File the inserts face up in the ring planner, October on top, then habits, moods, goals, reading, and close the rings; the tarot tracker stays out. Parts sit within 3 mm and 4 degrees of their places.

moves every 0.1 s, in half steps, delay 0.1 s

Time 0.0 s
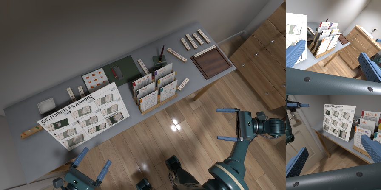C570 R585681281404525511513505599110e655741281 L461682250548518586585465460110e444740174

hold
R500496500 L500496500
R500488500e500488500 L500488500e500488500
R500476500e498478500 L500478500e500476500
R500466500e498466500 L500466500e500466498
R500458500e502456500 L500456500e500458500
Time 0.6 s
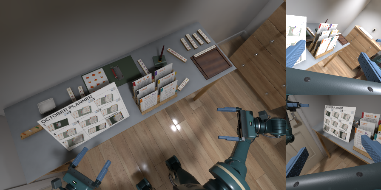C570 R585676281404525511513505599110e655736281 L461677250548518586585465460110e444736175

R500448500e508446499 L500446500e497448504
R500450500e506448499 L500450500e499452504
R500454500e502454500 L500454500e500456502
R500460500e498460500 L500462500e500460498
R500460500e498460500 L500460500e500460498
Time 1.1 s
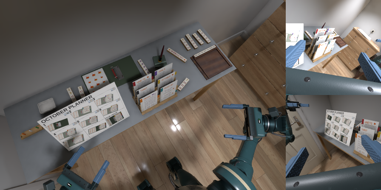C570 R585663281404525511513505599110e656723281 L461665250548518586585465460110e444723175

R500458500e498458500 L500458500e500458500
R500456500e500456500 L500456500e500456500
R500456500e500456500 L500456500e500456500
R500458500e500458500 L500456500e500456500
R500458500e500458500 L500458500e500458500
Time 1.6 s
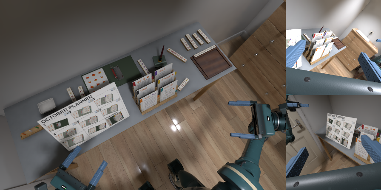C570 R585652281404525511513505599110e656711281 L461653250548518586585465460110e444712175

R500458500e500460500 L500460500e500460500
R500460500e498460502 L500462500e500460498
R500460500e498460500 L500460500e500460500
R500456500e500456500 L500456500e500456500
R500456500e500456500 L500456500e500456500
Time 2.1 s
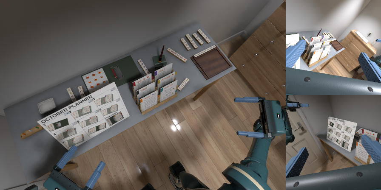C570 R585641281404525511513505599110e656700281 L461642250548518586585465460110e444701175

R500462500e496462501 L500460500e500460498
R500470500e492472501 L500470500e503468496
R500480500e494482501 L500480500e503480496
hold
hold
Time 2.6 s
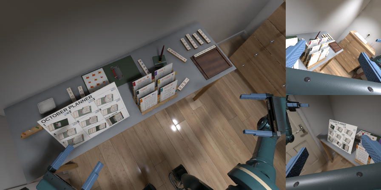C570 R585634281404525511513505599110e654694281 L461635250548518586585465460110e444694174

hold
hold
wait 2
B502498502
B506494505
B510489508
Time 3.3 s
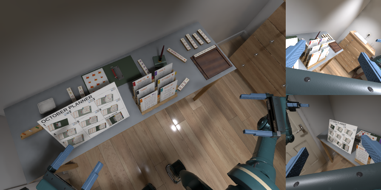C570 R585634282404525511513505599110e654694283 L460635250547518586585465461110e444694175

B514484511
B518480515
B522477518
B525474520
B527471522
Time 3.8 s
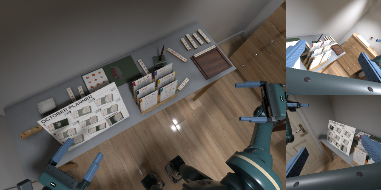C570 R582634295403525506507505600110e651694302 L460635257543518588587465465110e448694182

B529469524
B532467526
B534465528
B535463529
B536462529
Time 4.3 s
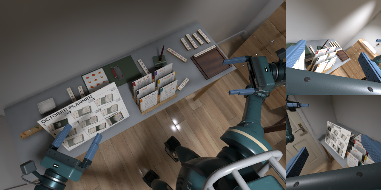C570 R575634320403525497498505600110e643694333 L457635270534518592590465474110e452694195

B536462529
B536462529
B536463529
B535464528
B533466527
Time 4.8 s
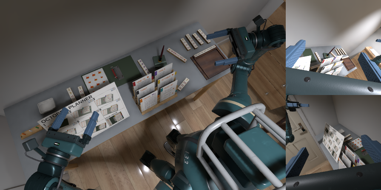C570 R564634347404525486487505599110e630694368 L452635285524518595592465483110e455694209

B530468525
B528470523
B525473521
B522476518
B519480515
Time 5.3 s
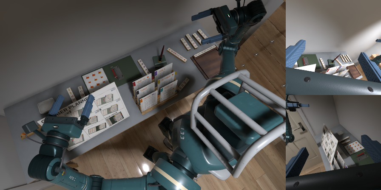C570 R554634368406525478479505598110e618694393 L447635296516518597593465491110e457694220

B516483513
B512487510
B507492506
B503497503
L500500496
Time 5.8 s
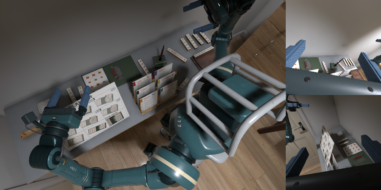C570 R549634377407525475475505597110e613694402 L445635301512518598593465495110e457694225

hold
hold
hold
E498505
E489526
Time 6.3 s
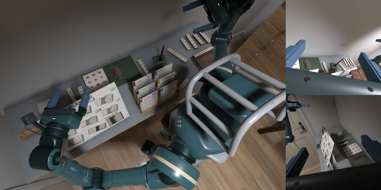C570 R548634376407525475475505597110e613694402 L445635301512518598593465495110e458694225

E477553
E467573
E468573
E477551
hold
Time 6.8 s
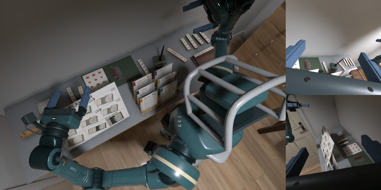C570 R548634376407525475475505597110e613694402 L445635301512518598593465495110e458694225

hold
hold
hold
hold
hold
R481506499507492499480 L525518513496508505495
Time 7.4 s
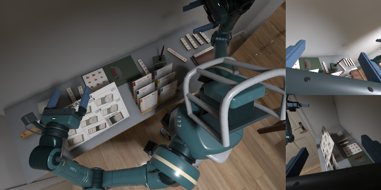C570 R548634376407525475475505597110e613694402 L445635301512518598593465495110e458694225

R461510499515482495460 L549538527492516508487
R446514499522476494460 L569552537487522510500
R441518497524474495460 L578558541486526512491
R440520494526472494500 L583562541486528514500
R440522494526472494460 L582562543486530514492
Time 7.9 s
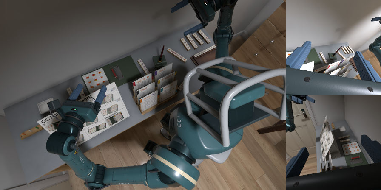C570 R535638376415537462455489589100e614686404 L462648310529530591594473480088e459699229

R439524496526474494460 L582562543486528514500e506520537
R440526494526474494460 L583562541486528512492e507520540
R440530492527474492460 L581562540486528512500e507516540
R440534492527476492500 L579562539486528514492e508512544
R445536497529478493500 L581562540486528514500
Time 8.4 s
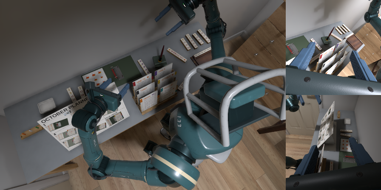C570 R519646375428553454435473571055e597681407 L484665321546545576589479459065e461703239

R451538499529478493500 L581562540486528514492
R455542503528478490500 L579562539486528514500
R461546505528478490500 L577560539486526514492
R476552510528478490500 L577560539486526514500
R496560514528476490500e494500500 L579560539486528514492
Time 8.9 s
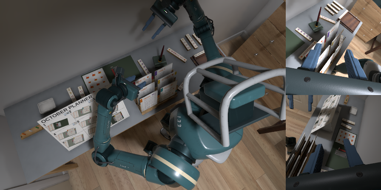C570 R508658376443570457420464548042e583680407 L505681332556560556578483440049e464704253

R521570522528476490500e535498504 L579560539486528512500
R540576528526478489500e565500505 L577560539486526512492
R554576527524480490500e573508502 L577560539486526514500
R555570525521482491500e564512498 L577562539486528514492
R544554520514484493500e551508497 L574560540486528514500
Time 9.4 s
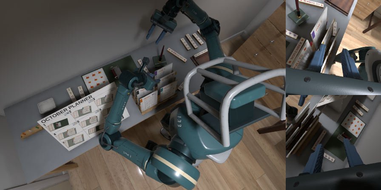C570 R518677382458584466410464522042e597681407 L526698342560573532562482424025e471704270

R531536513509490495500 L573560537486526512495
R517518507505496498500 L565558531488522512500
R506506502503498499500 L554556527492518510500
L534546516495512507500
L515538506
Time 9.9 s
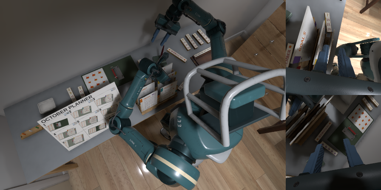C570 R523682384461586467408465516042e602681407 L542713350557581513549480415020e480703284

L504522500500502500500
hold
hold
hold
Re506492500
Re517476501
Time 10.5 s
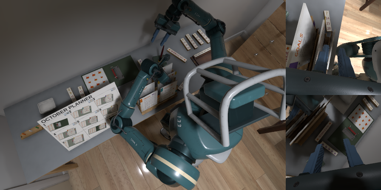C570 R522682384462586467408465516042e602681407 L543715350557581513548480415020e481704283

R500498500e526464500
Re524462499
Re524466499
Re520470500
Re516470498 Le498498499
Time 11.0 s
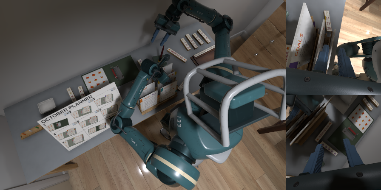C570 R522682384461586467408465516042e608672407 L543715350557581513548480415020e481704283

Re514472497 Le504502502
Re515474495
Re510476496
Re510478496
R500500500503500499500e510476496
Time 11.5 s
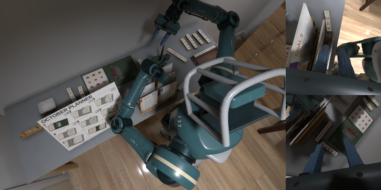C570 R522682384461586467408465517042e612665406 L543715350557581513548480415020e481705283

Re510476496
Re509476495
hold
hold
R500500500
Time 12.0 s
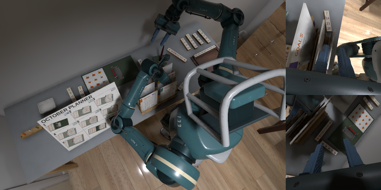C570 R522682384461586468408465516042e613661405 L543715350557581513548480415020e481705283

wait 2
L503520497
L507542494
L508554490498498499500
L508554490
L508550492
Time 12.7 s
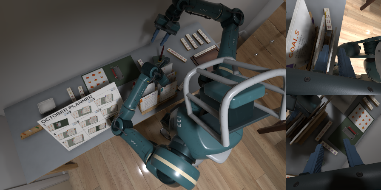C570 R522682384461586468408465516042e613661405 L544724348557581513549479415020e482710280

L508544492
L505536493
L502528494
L501516498
hold
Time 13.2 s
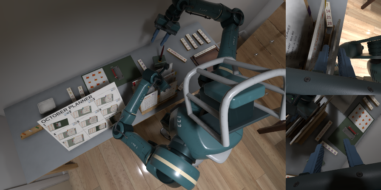C570 R522682384461586468408465516042e613661405 L545734347557581513549479415020e482714277

hold
L500500500500500500480
hold
hold
hold
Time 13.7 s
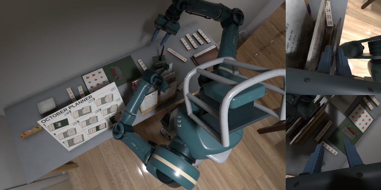C570 R522682384461586468408465516042e613661405 L545734347557581513549479415004e482714277

L500496500
L499474502
L498446504499500497500e499482517
L497426507496494494500e502478522
L496418509490488487500e500474522
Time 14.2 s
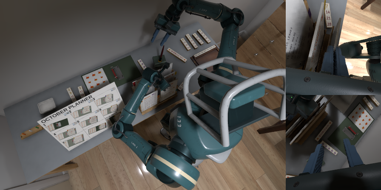C570 R522682384461586468408465516042e613661405 L545727347558580512549478415003e482711280

L497416512486482481500e500472522
L497416512483478478500e501476518
L496416514483476478500
L494420515483476478500
L485430515484476476500
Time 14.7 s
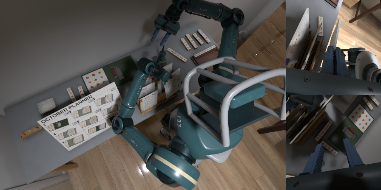C570 R522682384461586468408465516042e613661405 L544704351569571514557458430003e482704284

L472440516484478476500
L452456517484478476500
L437472517483476478500
L425484519481476477500
L420488521483476478500
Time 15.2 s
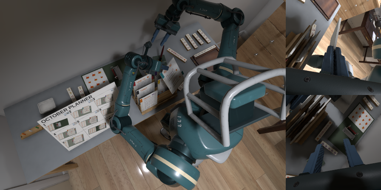C570 R523682384461586468408465516042e613661405 L532692355579558520559436451003e479702282

L417490522483476478500e488502486
L415490521483476478500
L415490521484478476500
L415490521484476476500
L415490521483476478500
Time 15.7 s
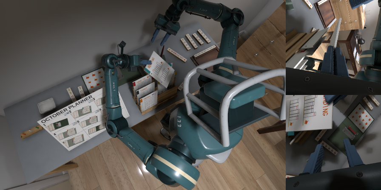C570 R523682384461586468408465516042e613661405 L510689361585544529551418474003e475700280

L417490522482476480500
L422490520484478480500
L430494516486482481500
L447494513489486485500
L466496510493490491500
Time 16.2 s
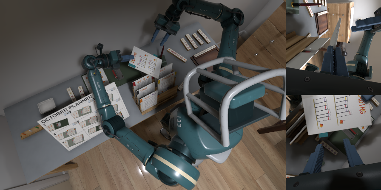C570 R522682384461586468408465516042e613661405 L489687366586533539537407495003e473694280

L482498506497494497500
hold
hold
hold
R490526492497502501500e503498499
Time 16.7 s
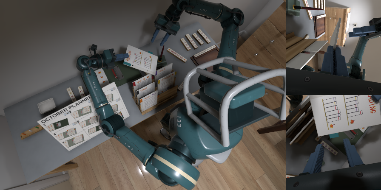C570 R522682384461586468408465516042e613661405 L486687367585531542535406499003e473693280

R479550483497502503500
R474560480
R475556481499502502500
R479544483
R486530488
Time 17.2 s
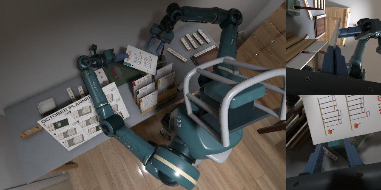C570 R517695379460585467409464518042e611662405 L486687367585531542535406499003e473693280

R492516492
hold
L500498500501500498500
R500500500500500500460
hold
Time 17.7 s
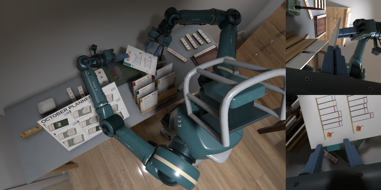C570 R516697378459585467409464518039e611663406 L486687366585531542535406499003e472692280

hold
hold
hold
hold
L502500501501500498516
hold
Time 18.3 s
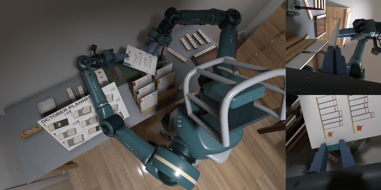C570 R516697378460585467409464518025e611663406 L486687366585531542535406499004e472692280

R500500500
hold
R503500499 L496498498
R513504499 L482494492
R524508499498502499500 L468488482499500502500
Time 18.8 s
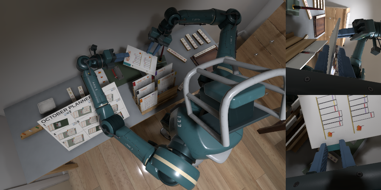C570 R516698378460585467409464518025e612663405 L486687366586531542534406499019e472692280

R531506513497508497500 L470488479504506506500
R534504532496518494500 L486492481509512510500
R528508548496528490500 L519504491515516517500
R519516553495532487500 L546512500517520522500
R499538543495534487500 L557518504519524523500
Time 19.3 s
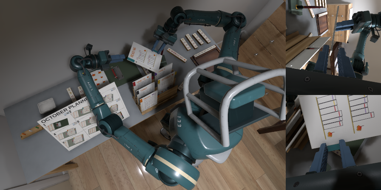C570 R524700386460587470411470533025e619666403 L484686362586536537543410488019e471690280

R481560531495536487500 L557518504519524523500
R464580518495536487500 L557520504519522523500
R455592509495534487500e453500513 L557518504519522521500e518516514
R450598505495534487500 L557518504519522521500
R449596507496534490500 L554518505519524523500
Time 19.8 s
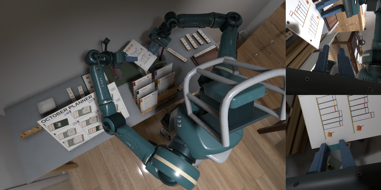C570 R516719392463590477423484562025e609667406 L499690364584548527555425463019e475693284

R450598505496534490500 L554518505519524523500
R450598505494534489500 L556518506519522523500e509498510
R449598503494534489500 L557518504519522523500e504494506
R451598503496532488500 L554518505519522521500e505492509
R458592502498528490500 L554518505519524521500e512496514
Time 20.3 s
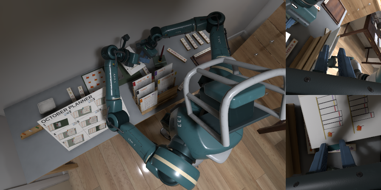C570 R503745393468593483444496583025e589672408 L514695365577561519558446440019e478692287

R469584502498520495500 L554518505519524523500
R485566500499512497500e466522494 L555516508519522523500
R494544500 L553516507519522521500
R496520500 L550520506518520520500
R500508500 L543524505516518518500
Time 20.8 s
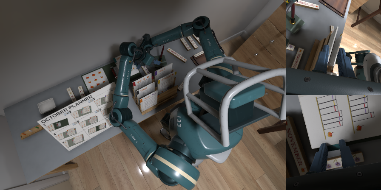C570 R498763394470594485455500590025e580678407 L528700367567573516552470420019e482691291

L530530502510512513500
L514532497
L503522497502500501500
hold
hold
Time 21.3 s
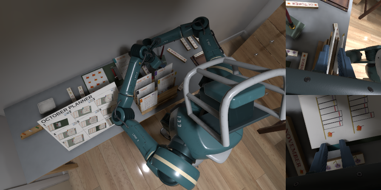C570 R498763394470594486455499589025e581678407 L534706367562577517548479415019e483694291

hold
R502510501 L502508501
R503522499 L503516499
R503526499497500501500 L503520497
R500520500 L502518496
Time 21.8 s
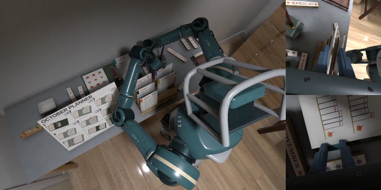C570 R498767394470594485455500589025e580680406 L534709366562577516548479415019e483695290

R500518500 L502518496
R500516500 L503518497
R500516500 L503518497
R500516500 L502516496
R500516500 L501514498
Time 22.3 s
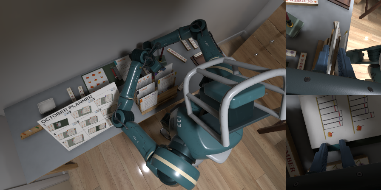C570 R498771394470594485455500589025e579682406 L535714366562577516548479415019e483698289

R500516500 L501512498
R500516500 L501510498
R500514500 L501508498
hold
R500502500
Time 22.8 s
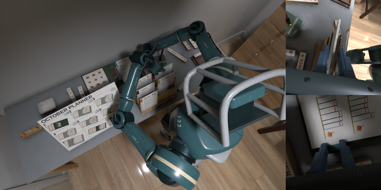C570 R498775394470594485455500590025e578684405 L535716365562576517549479415019e483700288

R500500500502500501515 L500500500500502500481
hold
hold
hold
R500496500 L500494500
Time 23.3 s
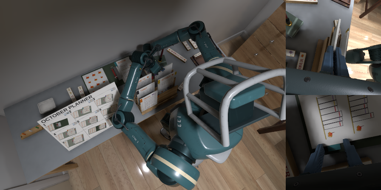C570 R498775394469594485455499589040e578684405 L535716365562576516548479415003e483700288

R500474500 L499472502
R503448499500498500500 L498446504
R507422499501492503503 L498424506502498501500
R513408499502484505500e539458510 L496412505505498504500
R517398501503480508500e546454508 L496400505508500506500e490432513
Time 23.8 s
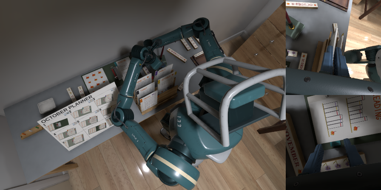C570 R500760394468594484450498587043e584677407 L534701366561577518549481415000e482691291

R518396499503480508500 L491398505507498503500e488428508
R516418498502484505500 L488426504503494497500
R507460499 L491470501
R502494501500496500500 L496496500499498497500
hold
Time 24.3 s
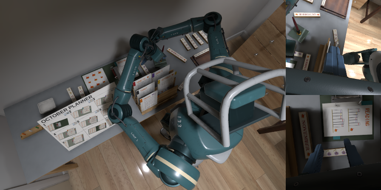C570 R503744393466592483441493581043e592671408 L532686367561576522551483416000e481681292

hold
R510462498503490503500 L508528490497502501519
R519424497503480508500 L515556480494504504500
R522406498505476509500 L520574474491504505500
R523408497503474508500 L522578472491504505500
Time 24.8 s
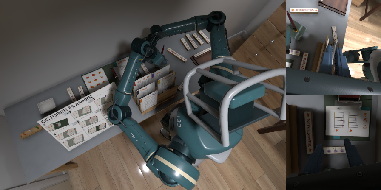C570 R506731393464591481432488573043e599668408 L535696363560578518550481415016e480686291

R523404497503472508500 L520580474494504504500
R525398497504472510500 L516576476494504504500
R526396496504470510500 L512568481
R526396494504470510500e526478494 L511562485
R526396496504470510500e520474493 L506558490
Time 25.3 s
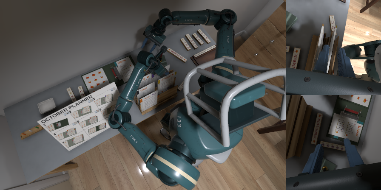C570 R513704392461589476418478552043e608663406 L539715358558581513548479415019e480696286

R526396496504470510500 L505552489
R526396496504470510500 L503542493
R526396496504472510500 L502532494500500500481
R524404495505474509500 L502518496
R521416496503476508500
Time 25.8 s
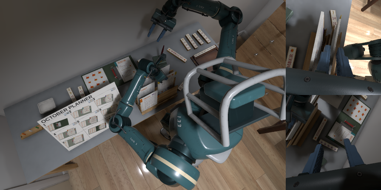C570 R519677391459586470410468528043e610658405 L540725356558581513548479415005e480702283

R514436497502480505500
R512456498501488503500
R505478498501494503500
L500498500
R499500502500500500500 L499474502
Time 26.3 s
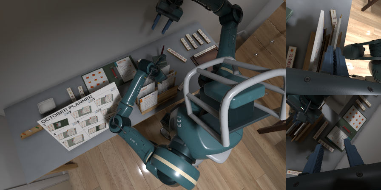C570 R522666390460585467409464518043e609656405 L540725356558581513548479415003e480702283

L498444504
R500500500 L498418506496494494500e502468520
L500404506492488488500
L499394508487484484500
L501388509486482481500
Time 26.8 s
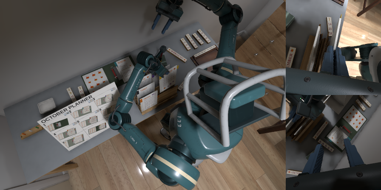C570 R522666390460585467408464518043e609656405 L540704357562577513553471420003e479693288

L501386507484480480500
L500388506485478479500
L492396508483478478500
L484408508483478478500e491452501
L466438510484476476500e481470488
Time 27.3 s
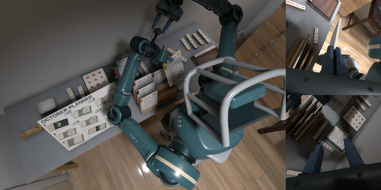C570 R522667390460585467408464518043e609656405 L538676359574566515559449437003e479680291

L448470511484476476500e478494480
L433502511482476475500
L424520511482476475500
L420528510482476475500
L418528509482476475500
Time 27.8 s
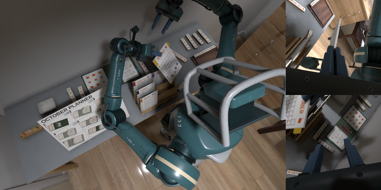C570 R522667390460585467408464518043e609656405 L521675362583551523556427460003e473684284

L417528511481476477500
L417528511481476477500
L419528512481476477500
L419528512481476477500
L424524510483478478500
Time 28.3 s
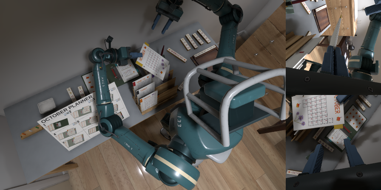C570 R522667390460585467408464518043e609656405 L499683365586538534544412485003e470688279

L432522508486478481500
L448518506489484485500
L465512507491490490500
L483506504496494494500
hold
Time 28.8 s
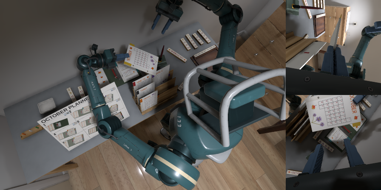C570 R522667390460585467408464518043e609656405 L486687367586531542534406499003e470689278

hold
L500498500
L503498499501502503500
L518492494506508507500
L535486489512514514500
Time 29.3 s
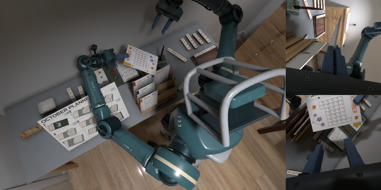C570 R522667390460585467408464518043e609656405 L488686366586532541536407496003e469689278

L550482484516520520500
L557480483517524522500
L560478482518524525500
L560478482518524525500
L558482481519524523500
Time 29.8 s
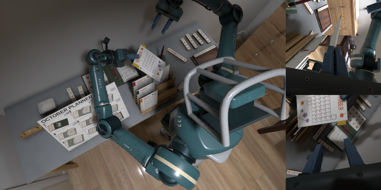C570 R522667390460585467408464518043e609656405 L502681362585544529552419474003e469687278

L558490481519524523500
L557504483519524523500
L557516483519524523500e510508513
L557528483519524523500
L557536483519524523500
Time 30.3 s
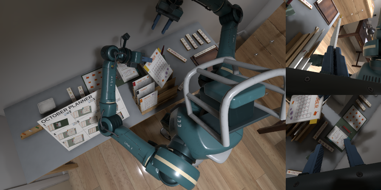C570 R522667390460585467408464518043e609656405 L518683357579558520559438449003e471687281

L557540483516524524500
L556540485516524524500
L554540484518524525500
L554540484519524523500
L554538484519524523500
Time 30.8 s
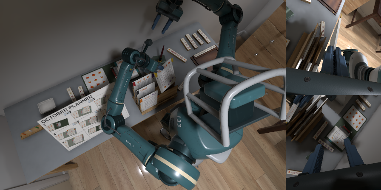C570 R522666390460585467408464518043e609656405 L533694353568572515557461427003e473690282

L554540486519524523500
L549554486515522521500
L540570486513518516500
L524578490507510509500
L509578495
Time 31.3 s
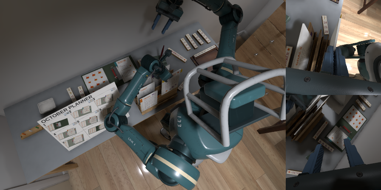C570 R522667390460585467408464518043e609656405 L544709349558581514548481414003e476695283

L502570496500500500500
L500562496
L502552496
L502544496
L502534496e506524490
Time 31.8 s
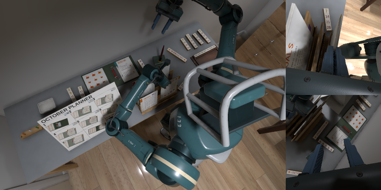C570 R522666390460585467408464518043e609656405 L545725348558581514548481414003e476703279

L502528496
L502526494
L502526494
L502524496
L501520498498500499516
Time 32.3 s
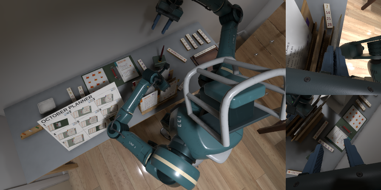C570 R522667390460585467408464518043e609656405 L545732347558581514548481415003e477707277

L501512498
hold
L500500500
L499494502
L498468506
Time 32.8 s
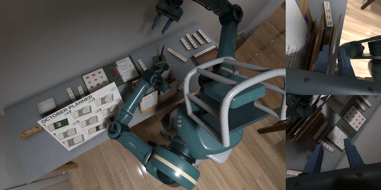C570 R522667390460585467408464518043e609656405 L546734347558581513548480415019e478708277

L494436510
L489412517
L482404523
L468408534503498497500
L457418547504496495500
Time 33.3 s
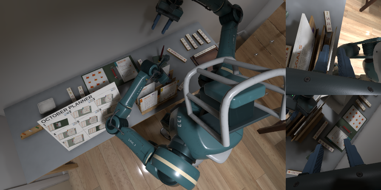C570 R522667390460585467408464518043e609656405 L541712352558580515548480415019e476696283

L447438554505496493500
L448460552505496493500
L462494538
L480516522
L494520508
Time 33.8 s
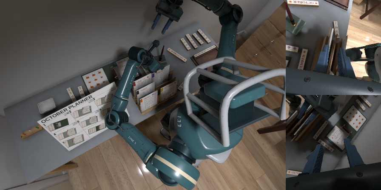C570 R522667390460585467408464518043e609656405 L530705363561577518550480416019e477690286

hold
hold
hold
R510480508 L499516497
R517460516 L500532496
R517456516 L502538494
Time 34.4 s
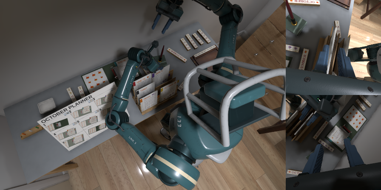C570 R523664391460585467409464518043e609655405 L530708363561577519550481416019e477692285

R512468512 L505534493
R506482507 L502528494
L502522496
R500500500 L501512498
hold
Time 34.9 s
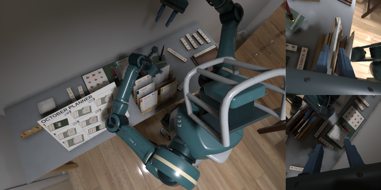C570 R525658393460585467408464518043e608653405 L531716362561577519550481416019e477696283

hold
L500500500500500500481
hold
hold
hold
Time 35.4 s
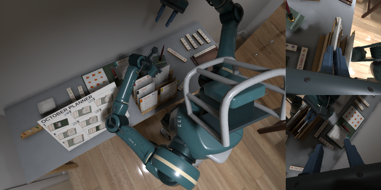C570 R526658393460585467408464518043e608653405 L531716362561577519550481416003e477696283

L500500500
hold
L505488504
L512464514e511484520
L518438520499496497500
L515422521495492491500
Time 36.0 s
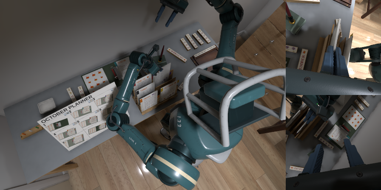C570 R526658393460585467408464518043e608654405 L533709364561577519551480416003e479693287

L508410518491486485500
L502400516487482479500
L498396514483478478500
L496394514481476477500
L491404511484476476500
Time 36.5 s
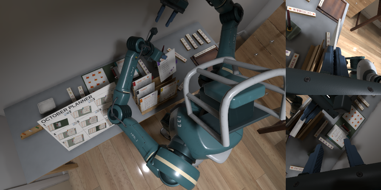C570 R526658393460585467408464518043e608653405 L533683368571568520559460429003e481680292

L483420510484478476500
L469448507482478475500
L458476502482476475500
L444500498484476476500
L435516495484478476500
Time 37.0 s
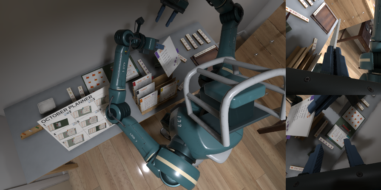C570 R526658393460585467408464518043e608654405 L524671370579555527560437450003e478678290

L431526495482478475500
L431530495482476475500
L431528495482476475500e484540472
L431528493482478475500
L431530493481478477500
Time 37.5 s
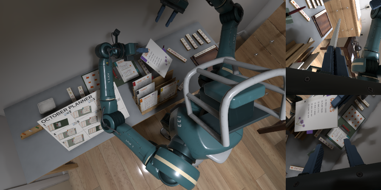C570 R526658393460585467408464518043e608654405 L506679368584541536551418474003e472688282

L429528494483478478500
L432526496483478478500
L439524496485480479500
L450522496488484482500
L462516497490488487500
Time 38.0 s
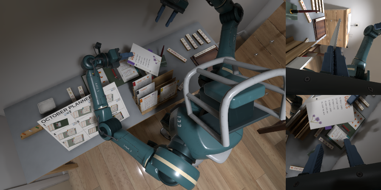C570 R525658393460585467408464518043e608654405 L489686367583531546537407495003e469693276

L477510499494492493500
hold
hold
hold
R489524491e504502500
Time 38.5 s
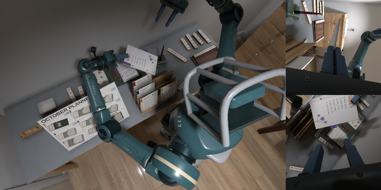C570 R526658393460585467408464518043e608654405 L486687367582530548534406499003e469694275

R479548483e506508500
R473564476e501514503
R471568475e498516504
R470570474e498516504
R470570474e494514504
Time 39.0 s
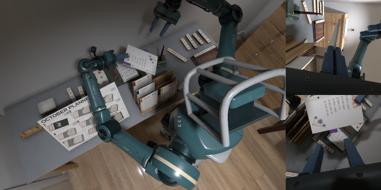C570 R518674387460585467408464518043e608657405 L486687367582530548535406499003e469693275

R470572474e490514504
R470570474500500500497e488510504
R472562478e483510504
R476552479 L500498500501500498500
R483540484
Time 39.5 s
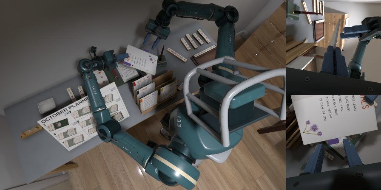C570 R511691381460586467408465518040e605660406 L486687367583529548534406498003e469694275

R488528488
R494514493
hold
R500502500
R500502500500500500460
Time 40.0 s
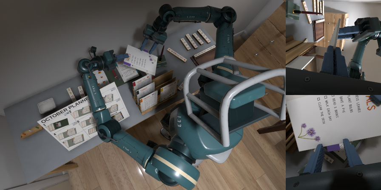C570 R509695380460585467408464518040e604661407 L486687367583530548534406499003e469693275

L500498500
hold
hold
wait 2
L502500501501500498516
hold
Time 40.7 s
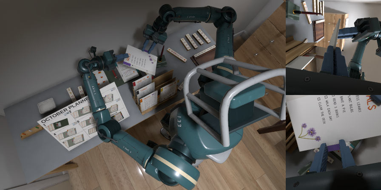C570 R509695380460585467409464519025e604661407 L486687367582530548535406499003e469694275

L500500500
hold
R502500501 L496500498
R512504498 L482494490
R520510500498502499500 L464488478
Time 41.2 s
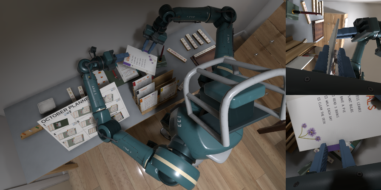C570 R510695380460586467408464518025e605661407 L485687366583529548534406499019e469693274

R509520510497510497500 L448482463501502503500
R491532527497520492500 L447484456504506506500
R470542542496528490500 L478500460510514513500
R457548551495534487500 L514522467514520519500
R452550553495536487500 L538532472517522522500
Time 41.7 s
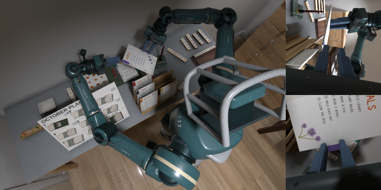C570 R508703386461587471411471534025e602663407 L477685357584532544540409491019e465691270

R451550555495536487500e455500503 L539534473517522522500
R452550554494536489500e452498502 L539532473517524522500
R455552551494536489500 L539532473516524524500
R463564543495536487500 L539532473516524524500
R472578532495538487500 L538532472517524522500
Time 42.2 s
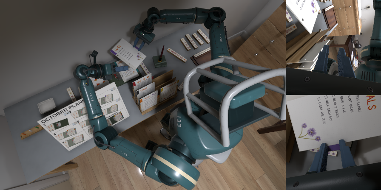C570 R496717400463590478424484563025e589664408 L487693350583544533554422468019e465697266

R485592515496536488500 L537530474517524522500
R499604502496534488500 L539532475517522522500
R508610492496532490500 L539532475517522522500
R510610487495530491500e486528498 L537532474517524522500
R510604487497524492500 L537532474517524522500
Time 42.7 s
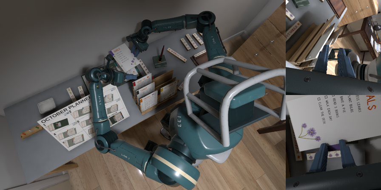C570 R494743402468593484446496584025e582672407 L497702343579557524559441445019e466702263

R508592490498516495500 L537532474517524522500
R505570493497508497500 L537532474517524522500
R503548497498504499500 L536532476517522522500
R500524500 L536532476517522522500
L534534475517522522500e506518490
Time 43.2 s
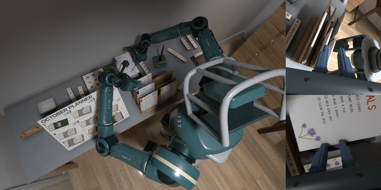C570 R495763401470594485455500590025e578678406 L507710336570569518556464425019e466706259

L531544478516520520500e510524487
L526556480511516515500
L516554487505510509500
L508540492503504503500
L503522497
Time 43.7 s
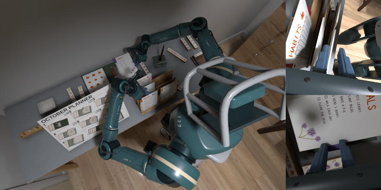C570 R495763401469594485455500590025e578678406 L514723332562577516548479415019e468712255

hold
hold
hold
R501512498 L501510498
R501524498501500498500 L502518496498500499500
R501528498 L502524496
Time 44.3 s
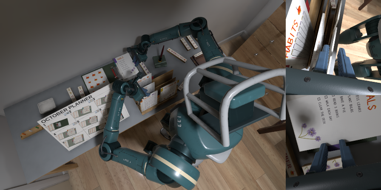C570 R495765400470594485455500590025e577679406 L514726331562577516548479415019e469713254

R499522497 L502524496
R501520498 L502522494
R500516500 L503518497
R500516500 L503518497
R500518500 L502518496
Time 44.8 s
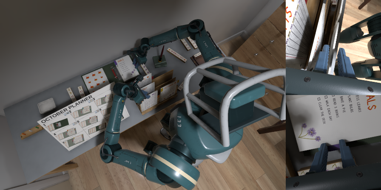C570 R495770400470594486455500590025e576682405 L515731330562576516548479415019e470715252

R500518500 L501514498
R500514500 L501510498
R500508500
hold
R500500500
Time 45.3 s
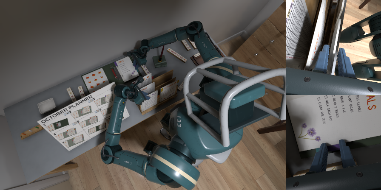C570 R495774400470594485455500589025e575684405 L515734330562577516548479415019e470716251

R500500500500500500515 L500500500500500500481
hold
hold
hold
R500496500 L500496500
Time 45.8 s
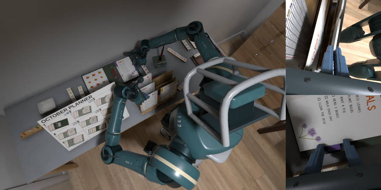C570 R495774400470594485455500589040e575684405 L515734330562577516548479415003e470716251

R500476500 L499474502
R503450499502498501500 L498448504498498499500
R504426495503490503500 L499436502494492493500
R508410492502484505503e530456510 L503436499491486485500
R508400490503480508500e539452510 L506442496486482481500
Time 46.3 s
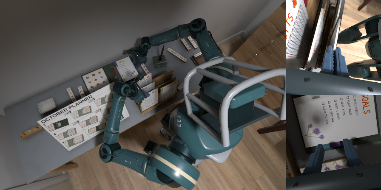C570 R496762400469594485451498587040e580676407 L515724330564575516551475418003e468712253

R510398487503476508500 L507448494485478479500
R513400484502472510500 L509452495483478478500
R513398484504468510500 L505454498481478477500
R514400482506468511500 L498456506482478475500
R515402480505466513500 L489460515484476476500
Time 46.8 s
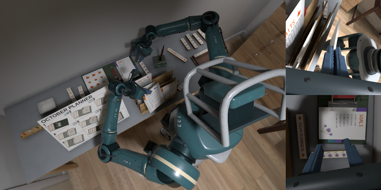C570 R499735396465592481432489573043e592667408 L516710329575564519558452434003e467711253

R515402480504466512500 L477464529483476478500
R516402483504466512500e525476497 L470466542483478478500
R516402483504466510500e523472497 L461468551483476478500e505490530
R515402480506466511500 L455470555483476478500
R515402480505468513500 L455470555483476478500
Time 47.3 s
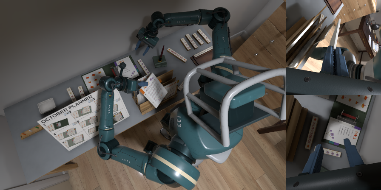C570 R503709390461589475415477548043e599661407 L508701339582551527558431456003e468708259

R517404481504468512500 L455470555483476478500
R514410482504470510500 L455470557483476478500
R511420483505472509500 L454470559484476476500
R510440487503478508500 L454470559483476478500
R506460492500486504500 L455472555483476478500
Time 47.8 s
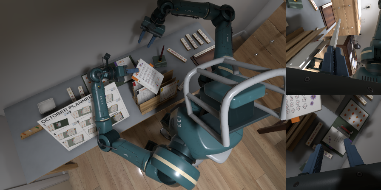C570 R507685386460586469409466522043e600657406 L496693354584538538548415479003e468701268

R503480497499494502500 L459474552485478479500
L463478547488480482500
R500500500 L472480536490486487500
L482486523493490491500
L489494511
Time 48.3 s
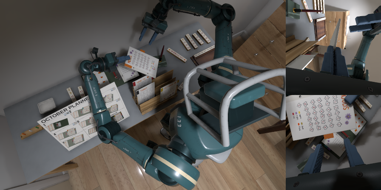C570 R508681385460585467408464518043e600657406 L487687366583530547535406497003e469694275

hold
L500498500500500500500
hold
R498504499
R492518492e498496499
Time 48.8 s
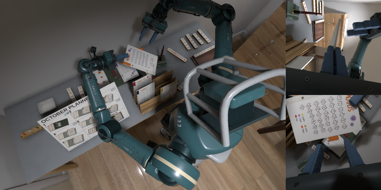C570 R507681385460585467408464519043e600657406 L486687367583529548534406499003e469694275

R486536488500500500497
R483540484 L500500500
R482538486
R486530488
R490522492
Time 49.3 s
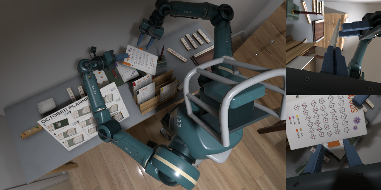C570 R504690382460585467408464519040e598658407 L486687367583529548534406499003e469694275

R495512496
hold
hold
R501500498500500500460
hold
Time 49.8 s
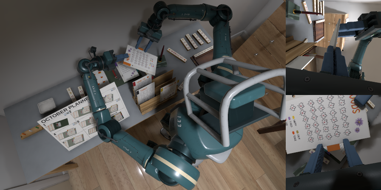C570 R503692381460585467409464519040e597658407 L486687366582530548534406499003e469694275

hold
R500502500
hold
hold
L502500501501500498516
hold
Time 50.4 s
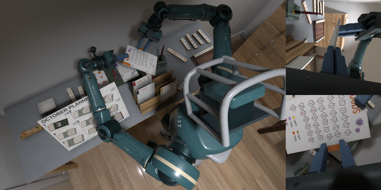C570 R503692381460585467409464519025e597658407 L486687367582530548534406499006e469694275

hold
hold
R502500501 L496500498
R513504499 L482494490
R522510500500502500500 L464486478
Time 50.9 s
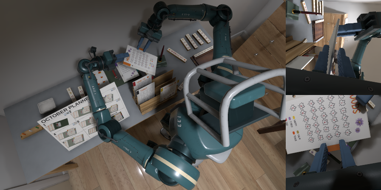C570 R504693381460585467408464519025e598659407 L485686366583529548534406499019e469693275

R512522514497510497500 L447482465503502503500
R493536532497520492500 L443482459505508509500
R473548549496528490500 L472496469509514515500
R464552561495534487500 L510510480516520520500
R460554566493536486500 L531520489519524523500
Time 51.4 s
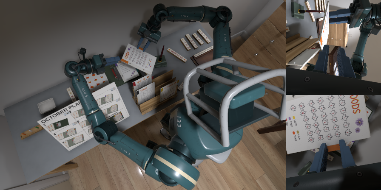C570 R501703390461587472411472537025e597661407 L477684358584534543542410488019e466689272

R458554565495536487500e454502500 L534520490518526525500
R458558565495536487500e455502499 L532520490518526525500
R461558562495538487500 L532518490518526525500
R469568552495538487500 L532520490518524525500
R478580538495536487500 L532520492518524525500
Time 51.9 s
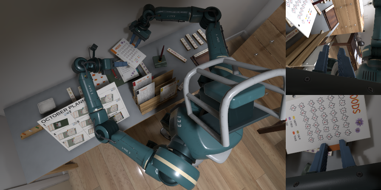C570 R491718407464591479426486566025e584663407 L485689355583547531556426463019e467690274

R489596521494534489500 L530520491518524525500
R498606506496534490500 L530520491518526525500
R508612492496532490500 L531520489519526523500
R512610486496530490500e484530498 L530518491519524523500
R512604488497524492500e480526496 L528520490518524525500
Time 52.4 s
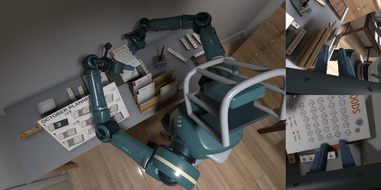C570 R491746408468593484448497586025e578672407 L494695353577560522559447439019e467691274

R508590490498516495500e478530495 L530520491518524525500
R505570493497508497500e483532495 L529520493518524525500
R502548496498504499500 L529520493519524523500
R500524500500502500500 L527520492517524522500
L523524492516522520500
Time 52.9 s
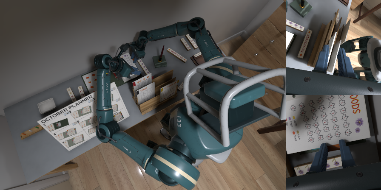C570 R492763407470594485456500590025e575678405 L501700351566573517552472419019e468692274

L516530494510514513500
L509534495504506506500
L503524497
Le504512500
L500500500
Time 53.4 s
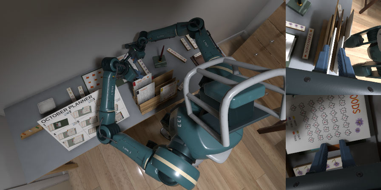C570 R492763407470594485456500590025e575678405 L504706350562576516548479415019e468695273

hold
R501502498 L500502500
R501510498 L501510498
R501522498 L502520496
R498524499 L502524496
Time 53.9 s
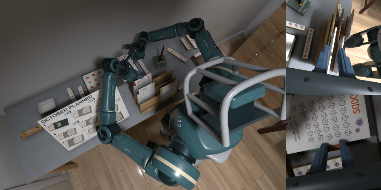C570 R492765407470594485456500590025e574679405 L504708349562576516548479415019e469697272

R498520499 L502524496
R500518500 L502520496
R500516500 L502520496
R500516500 L503518497
R500516500 L503518497
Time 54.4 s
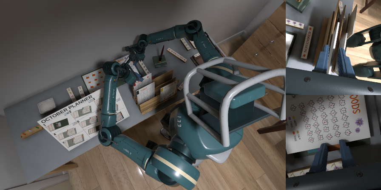C570 R492770407470594486456500590025e573682404 L504714348562576516548479415019e469700270

R500514500 L502514496
R500512500 L501510498
hold
L500502500
hold
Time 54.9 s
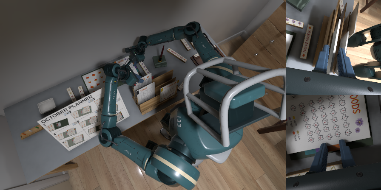C570 R492773407470594486456499590025e572684404 L505716348562576516548479415019e469701269

R500500500500500500515 L500500500500500500481
hold
hold
hold
hold
hold
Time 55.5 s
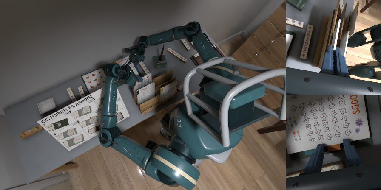C570 R492773407470594486456499590040e572684404 L505716348562576516548479415003e469701269

R500486500 L500486500
R500464500502498501500 L499460502
R502438496502494501503 L496434505
R504416491503488503500 L494416508
R505404487503482508500 L495404513e494436526
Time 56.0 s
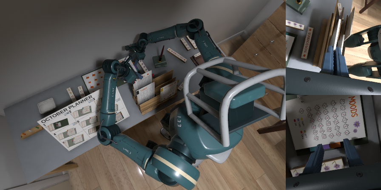C570 R492761406469594486452498588043e576678406 L504704349562576516548479415003e468694273

R508398486503478508500 L493398517e493420523
R510398482503474508500 L490398518499496497500e495416522
R509398478504470510500 L486402518494492493500e500416520
R510398476504468510500 L486428518490486487500e503438514
R512398477504466510500 L486466518486480481500
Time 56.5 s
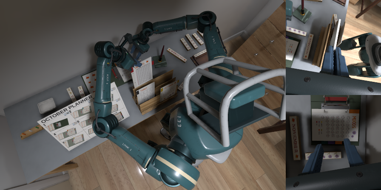C570 R495734400465592482433489573043e587668408 L501679354565574517551473419003e468674279

R511400474505466513500e530466500 L485496515484476476500
R511400474505466513500 L484506513482476475500
R511400474504468512500 L485508511481476477500
R513400475504468510500 L486510512483476478500
R511400474504466510500 L486510512484476476500
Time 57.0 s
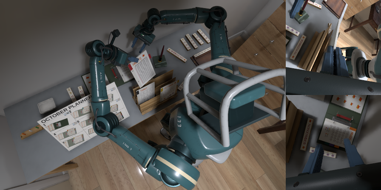C570 R498707393461589475416477549043e593660407 L497680357576562521559449437003e468677279

R512398472505466513500 L486510514484478476500
R511404474504468512500 L484510513483478478500
R511414479504470510500 L486510514481476477500
R510430482503476508500e498474495 L484510513481476477500
R506448485502482505500e498476495 L484510513484476476500
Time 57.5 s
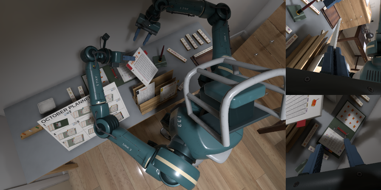C570 R501683387460586468409466523043e595655406 L493683361582549529557428460003e467682277

R504468491501490503500e494490498 L486508514484476476500
Re496500500 L486510514481476477500
L483510515481478477500
L483510515483478478500
L484508513485478479500
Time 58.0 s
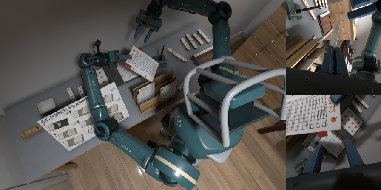C570 R501679386460586467408464519043e594654406 L489685364584536540546412484003e467687275

L486508512485478479500
L487508510488482482500
L491506507490488487500
L494502504494494493500
hold
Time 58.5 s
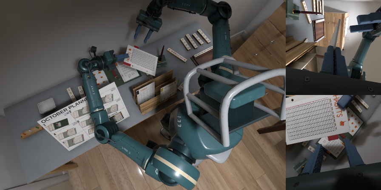C570 R501679386460586467408465519043e594654406 L486687367583529548534406498003e467690273

hold
L502500501
hold
hold
R492518492
R485534485500500500497
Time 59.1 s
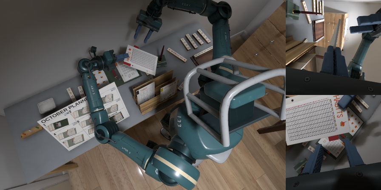C570 R501679386460585467408464519043e594654406 L486687367583529548534406499003e467690273

R482542482
R483538484
R486530488
R490522492
R495512496
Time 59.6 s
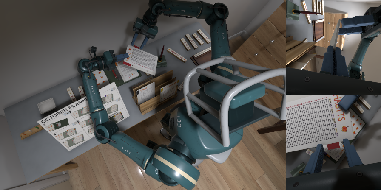C570 R497689382460586467408465519040e591656407 L486687367583529548534406499003e467690273

hold
L500498500
R500500500500500500460 L500498500501500498500
hold
R500502500
hold
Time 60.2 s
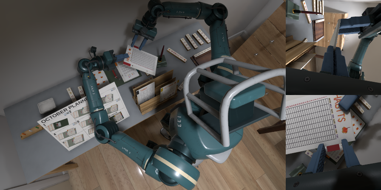C570 R496690382460585467408464519026e591656407 L486687367583529548534406499003e467690273

hold
hold
L502500501500500500516
hold
hold
hold
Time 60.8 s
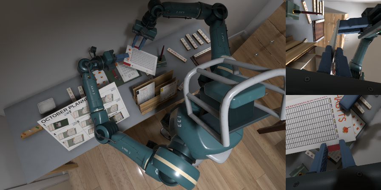C570 R496690382460586467408464519025e591657407 L486687367583530548534406499018e467690273

R503500499 L496500498
R512502496 L482494490
R522510498500502500500 L465486479
R518528508499510497500 L452482465503502503500
R508550518497518492500 L454486459504506506500
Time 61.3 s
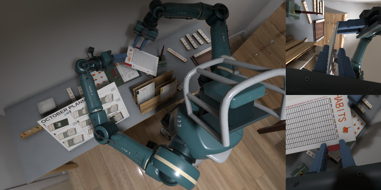C570 R499691382460586468409464520025e594658407 L481685364583530548534406499019e465688271

R495568533496526490500e504510502 L492504468508514512500
R486578540494532489500 L538524481514520519500
R484582543494534489500 L567534489516524524500
R485584541495534487500 L569534490516524524500
R483582541495534487500 L567536489514524523500
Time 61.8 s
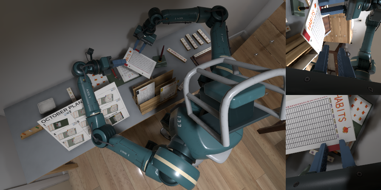C570 R497711391461588474414475545025e592662408 L486689357584538539547413483019e464691269

R483582541494534489500 L566536488515524521500
R483582541494534489500 L567534489515524521500
R485582541495534487500e470518498 L567534491516524524500
R483582541495534487500e460514496 L567534491516524524500
R483582541494534489500e463520495 L566536488514524523500
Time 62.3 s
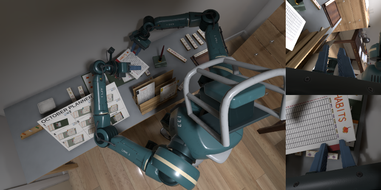C570 R493733402464591480430488571025e584668407 L504698355582551527558429460019e466695270

R486582540494534489500e459530494 L565536490515524521500e506508507
R486582540496534488500 L564534492517524522500e514512514
R487582531498528490500 L565534490516524524500
R490578524497520492500 L565534490514524523500
R495562513497512497500 L564534492514524523500
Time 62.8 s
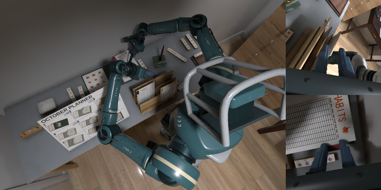C570 R489755412469594485452498588025e573677405 L522707352574564518560449438019e470698273

R498542506 L564534492517524522500
R500522500 L564534492517524522500
L562534491514524523500
L557536493513520521500
L551538493512518518500
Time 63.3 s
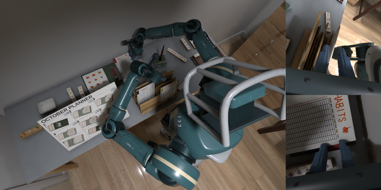C570 R489763413469594486456499590025e571680404 L539716350563577513552471420019e474698279

L533538494508512512500
L515534495
L503522497
L501508498500500500500
L500500500
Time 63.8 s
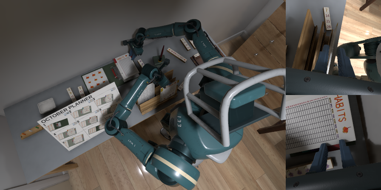C570 R489763413469594486455499590025e571680404 L545724349558580513548479415019e475700280

hold
R500502500 L500500500
R500512500501502498500 L501512498
R502524501 L502524496
R502526501 L502528494
R500522500 L502526494
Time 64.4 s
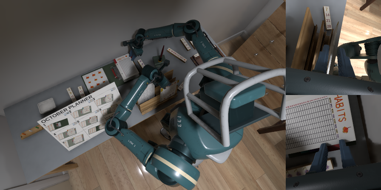C570 R489766413470594486456499590025e570682404 L545728348558581513548479415019e476702279

R500518500 L502524494
R500518500 L502522496
R500516500 L502518496
R500516500 L501514498
hold
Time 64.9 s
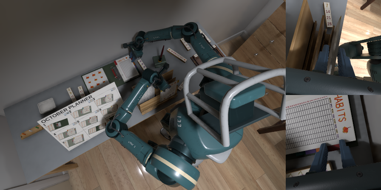C570 R489771413470594486456499590025e568685403 L545733347558581513548479415019e476704277

L500502500
R500500500
R500500500500500500515 L500500500500500500481
hold
hold
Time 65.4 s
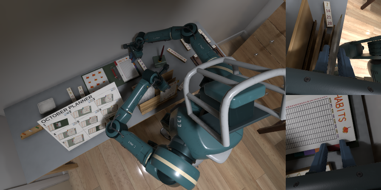C570 R489772413470594486456499590035e568685402 L545734347558581513548479415009e476705277

hold
hold
hold
R500486500 L500486500
R501462498500498500503 L499462502
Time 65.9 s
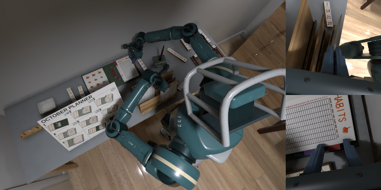C570 R489771413470594486456499590040e569684403 L545733347558581513548479415003e476704277

R502436494501494503500 L498444504497496497500
R503416488502486505500 L500444504492490488500
R504402484504482506500 L503454503488484482500
R504396480503478508500 L504466502485480479500
R506396476503474508500 L502474501483478478500
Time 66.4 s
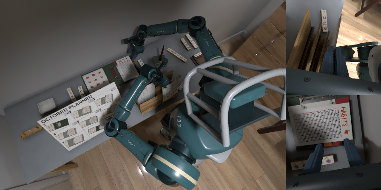C570 R490749410467593485445495584043e577673406 L546720348565575513554466423003e475701278

R506398474504470510500 L500476504483476478500
R505398472504468510500e529458503 L493476506483476478500
R507398468504468512500 L479472509483478478500
R508398466504466512500 L460468514484478476500
R509398469506466511500 L443462517484476476500
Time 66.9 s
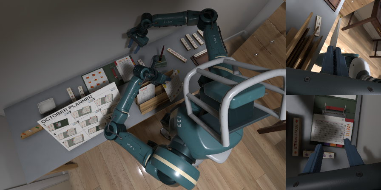C570 R491721402463590479425484564043e585664407 L541713350576562517559444442003e474704275

R507398468506466511500 L428462522481476477500
R507398468504466512500 L418460524481478477500
R508398466504466512500 L415458527483478478500
R508398466505468513500e504468495 L413458527483476478500
R507402468504468510500e500466494 L413458527483476478500
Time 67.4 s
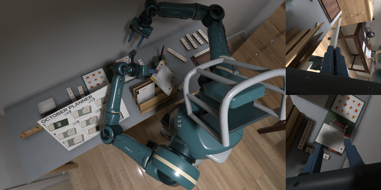C570 R493694393460587472412471538043e589657407 L520702356584549525555424465003e470700272

R506410470504470510500 L413458527483476478500
R506428476503476508500 L412458528483478478500
R504448484502482505500 L412460528483478478500
R502470490501490503500 L418460526485478479500
R500486496 L423464524484480480500
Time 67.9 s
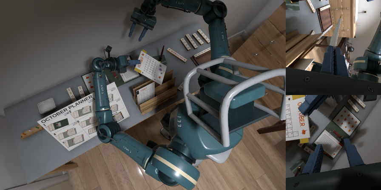C570 R495677388460586467408465519043e587652405 L497692363586536536542410488003e468693274

L438470519487482484500
L454478516492486488500
L473488508496492494500
L490496504
L499498502
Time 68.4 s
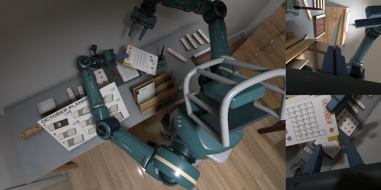C570 R494676387460586467408465519043e587652405 L486687367585530542534406498003e468687277

hold
hold
R494520493499500502500
R488538488499500502497 L500500500499500497500
R485544485
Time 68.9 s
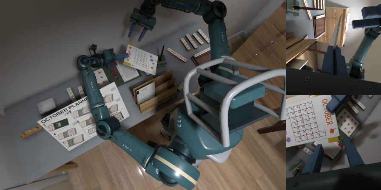C570 R493680386459585467409464519040e587653406 L486687367585530542534406499003e468687277

R482538486
R486530488
R490522492
R495510496
hold
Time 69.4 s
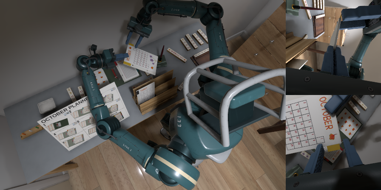C570 R490687384460585467409464519040e585655406 L486687367586530542534406499003e468687277

hold
R500502500500500500460
hold
hold
hold
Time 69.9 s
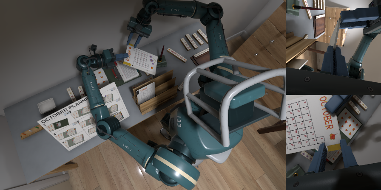C570 R490687384460585467409464519026e585655406 L486687367586530542534406499003e468687277

hold
hold
L500500500502500501516
hold
hold
L500500500
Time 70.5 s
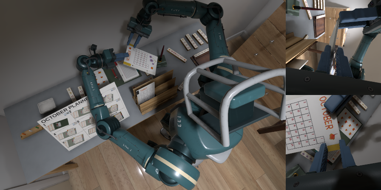C570 R490688384460585467409464519025e585655406 L486687367585531542534406499019e468687277

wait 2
R507502499 L492498494
R519506497 L473492487
R523520503499504497500 L461482469500500500508
R515540515498512495500e523508503 L466474447
R503560529497522492500 L472468428500500500513
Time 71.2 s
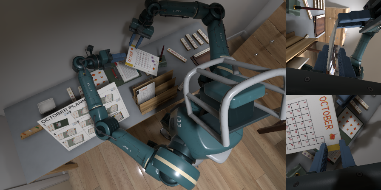C570 R494691384460586468409465521025e589657407 L480684362585530542534406499027e465686273

R493574538496530490500 L478466417
R488584545495534487500 L483468417498500499511
R488588549493534486500 L486472425e482514445
R488586549494534489500 L488476441500502500504e490510457
R487586547494536489500 L492484458
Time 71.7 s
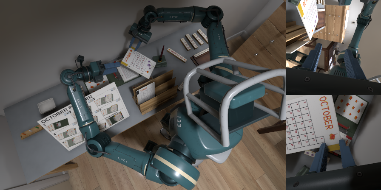C570 R491712395461588474415476548025e587663407 L475676342585531543534406499050e459689257

R487586547495536487500 L496490474
R487584547495534487500 L498496488
R487586547495534487500e463518495
R487586547495534487500e461524495
R487584547495534487500e460528492
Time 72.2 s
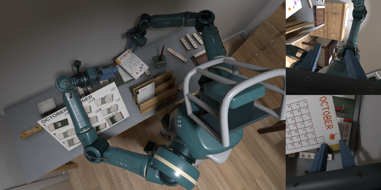C570 R488735408464592481433489573025e578669406 L474674337585531542534406499050e458689254

R490584546494534489500
R489584541496530490500
R491582531497524492500
R494572519498516495500
R498554510499508497500
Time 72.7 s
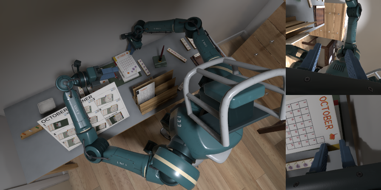C570 R486757419469594486454498589025e568680403 L474674337585531542534406499050e458689254

R498532504
R500514500500502500500
hold
hold
hold
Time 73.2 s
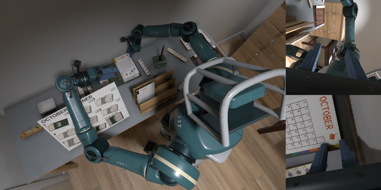C570 R486763419469594486456499590025e566682402 L474674337585531542534406499050e458689254

R502510501
R502520501499498497500
R500522500
R498518499
R500516500
R500516500
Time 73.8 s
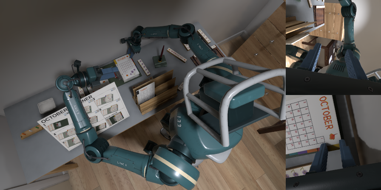C570 R486768420471595486455500589025e564685401 L474674337585531542534406499050e458689254

R500514500
R500512500500500500515
R500506500
hold
hold
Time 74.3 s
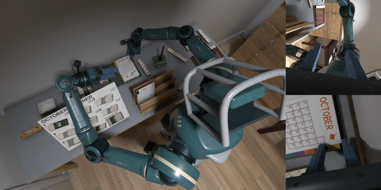C570 R486770420471595486455500589040e563687400 L474674337585531542534406499050e458689254

R500496500
R501476498
R496450494501500503486
R487428479
R473424461502502505479
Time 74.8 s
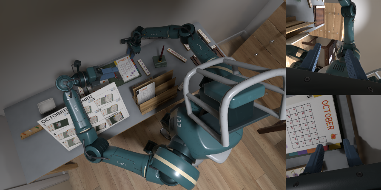C570 R485763419470594486455499589035e566681402 L474674337586531542534406499050e458689254

R457450437503504508500
R447484419504504510491e479478493
R441506408504504512500e467486486
R439510407503504514496
R439510407504504512500
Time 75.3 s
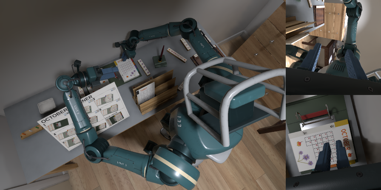C570 R472756399461592490459493591008e560676401 L474674337586531542534406499050e458689254

R440510410505504513493
R444508416505504513500
R452508424504504512500
R462504441502504510500
R473504461
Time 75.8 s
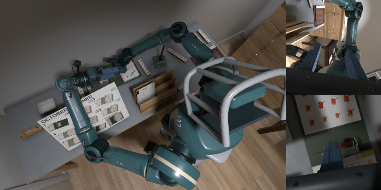C570 R457758377451587494463485592000e548675393 L474674337585531542534406499050e458689254

R486502481
R496502494499500502500
hold
hold
R500524500
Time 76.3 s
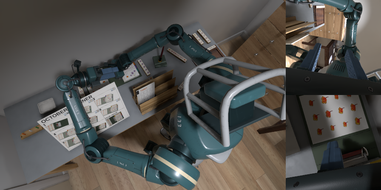C570 R455758374449586495464484592000e546676392 L474674337585531542534406499050e458689254

R501548498e488522488
R503556499
R504544502
R507532505
R512520507
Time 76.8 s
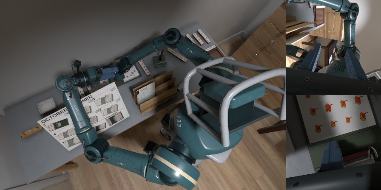C570 R456769373449586494463484592000e544682390 L474674337585531542534406499050e458689254

R514506508
R513494505
R514488508
R516488509
R516488509
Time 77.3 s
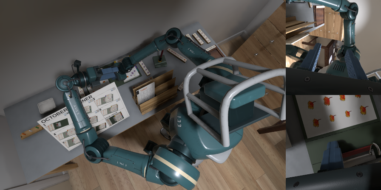C570 R459769375449586495464484592000e547680392 L474674337585531542534406499050e458689254

R514490508
R514492508
R514494508
R516498509
R514500508
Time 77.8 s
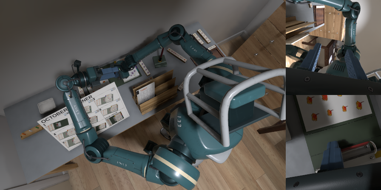C570 R463767377449586495464484592000e551678395 L474674337586531542534406499050e458689254

R509502504
hold
hold
R500476494500500500510
R502450486500500500517
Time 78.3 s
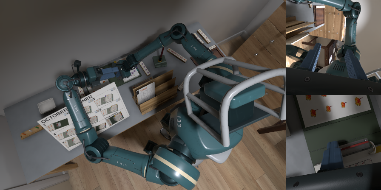C570 R465767378450586494464485592000e552677396 L474674337586531542534406499050e458689254

R509430473
R517424459500500500522e514446508
R524420452
R528424449503500499519
R527430451
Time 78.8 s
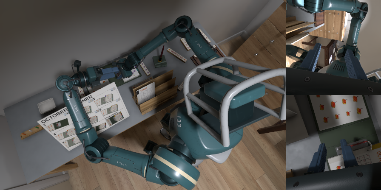C570 R469748368449586494464484592037e556664398 L474674337586531542534406499050e458689254

R523438455500500500508
R516452466
R511468479
R506484490
hold
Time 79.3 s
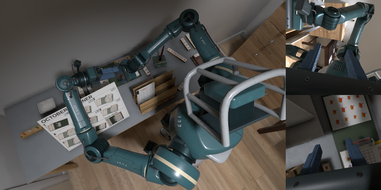C570 R473735359449586495464484592050e559658399 L474674337586531542534406499050e458689254

hold
hold
hold
hold
hold
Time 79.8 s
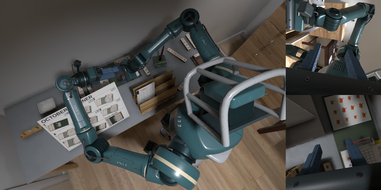C570 R474734359449586495463484592050e559658399 L474674337585531542534406499050e458689254

hold
hold
hold
hold
hold
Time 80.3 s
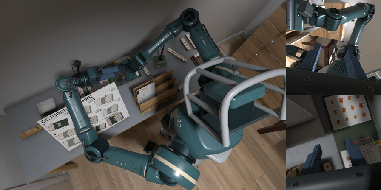C570 R473735359449586495463484592050e559658399 L474674337585531542534406499050e458689254

done
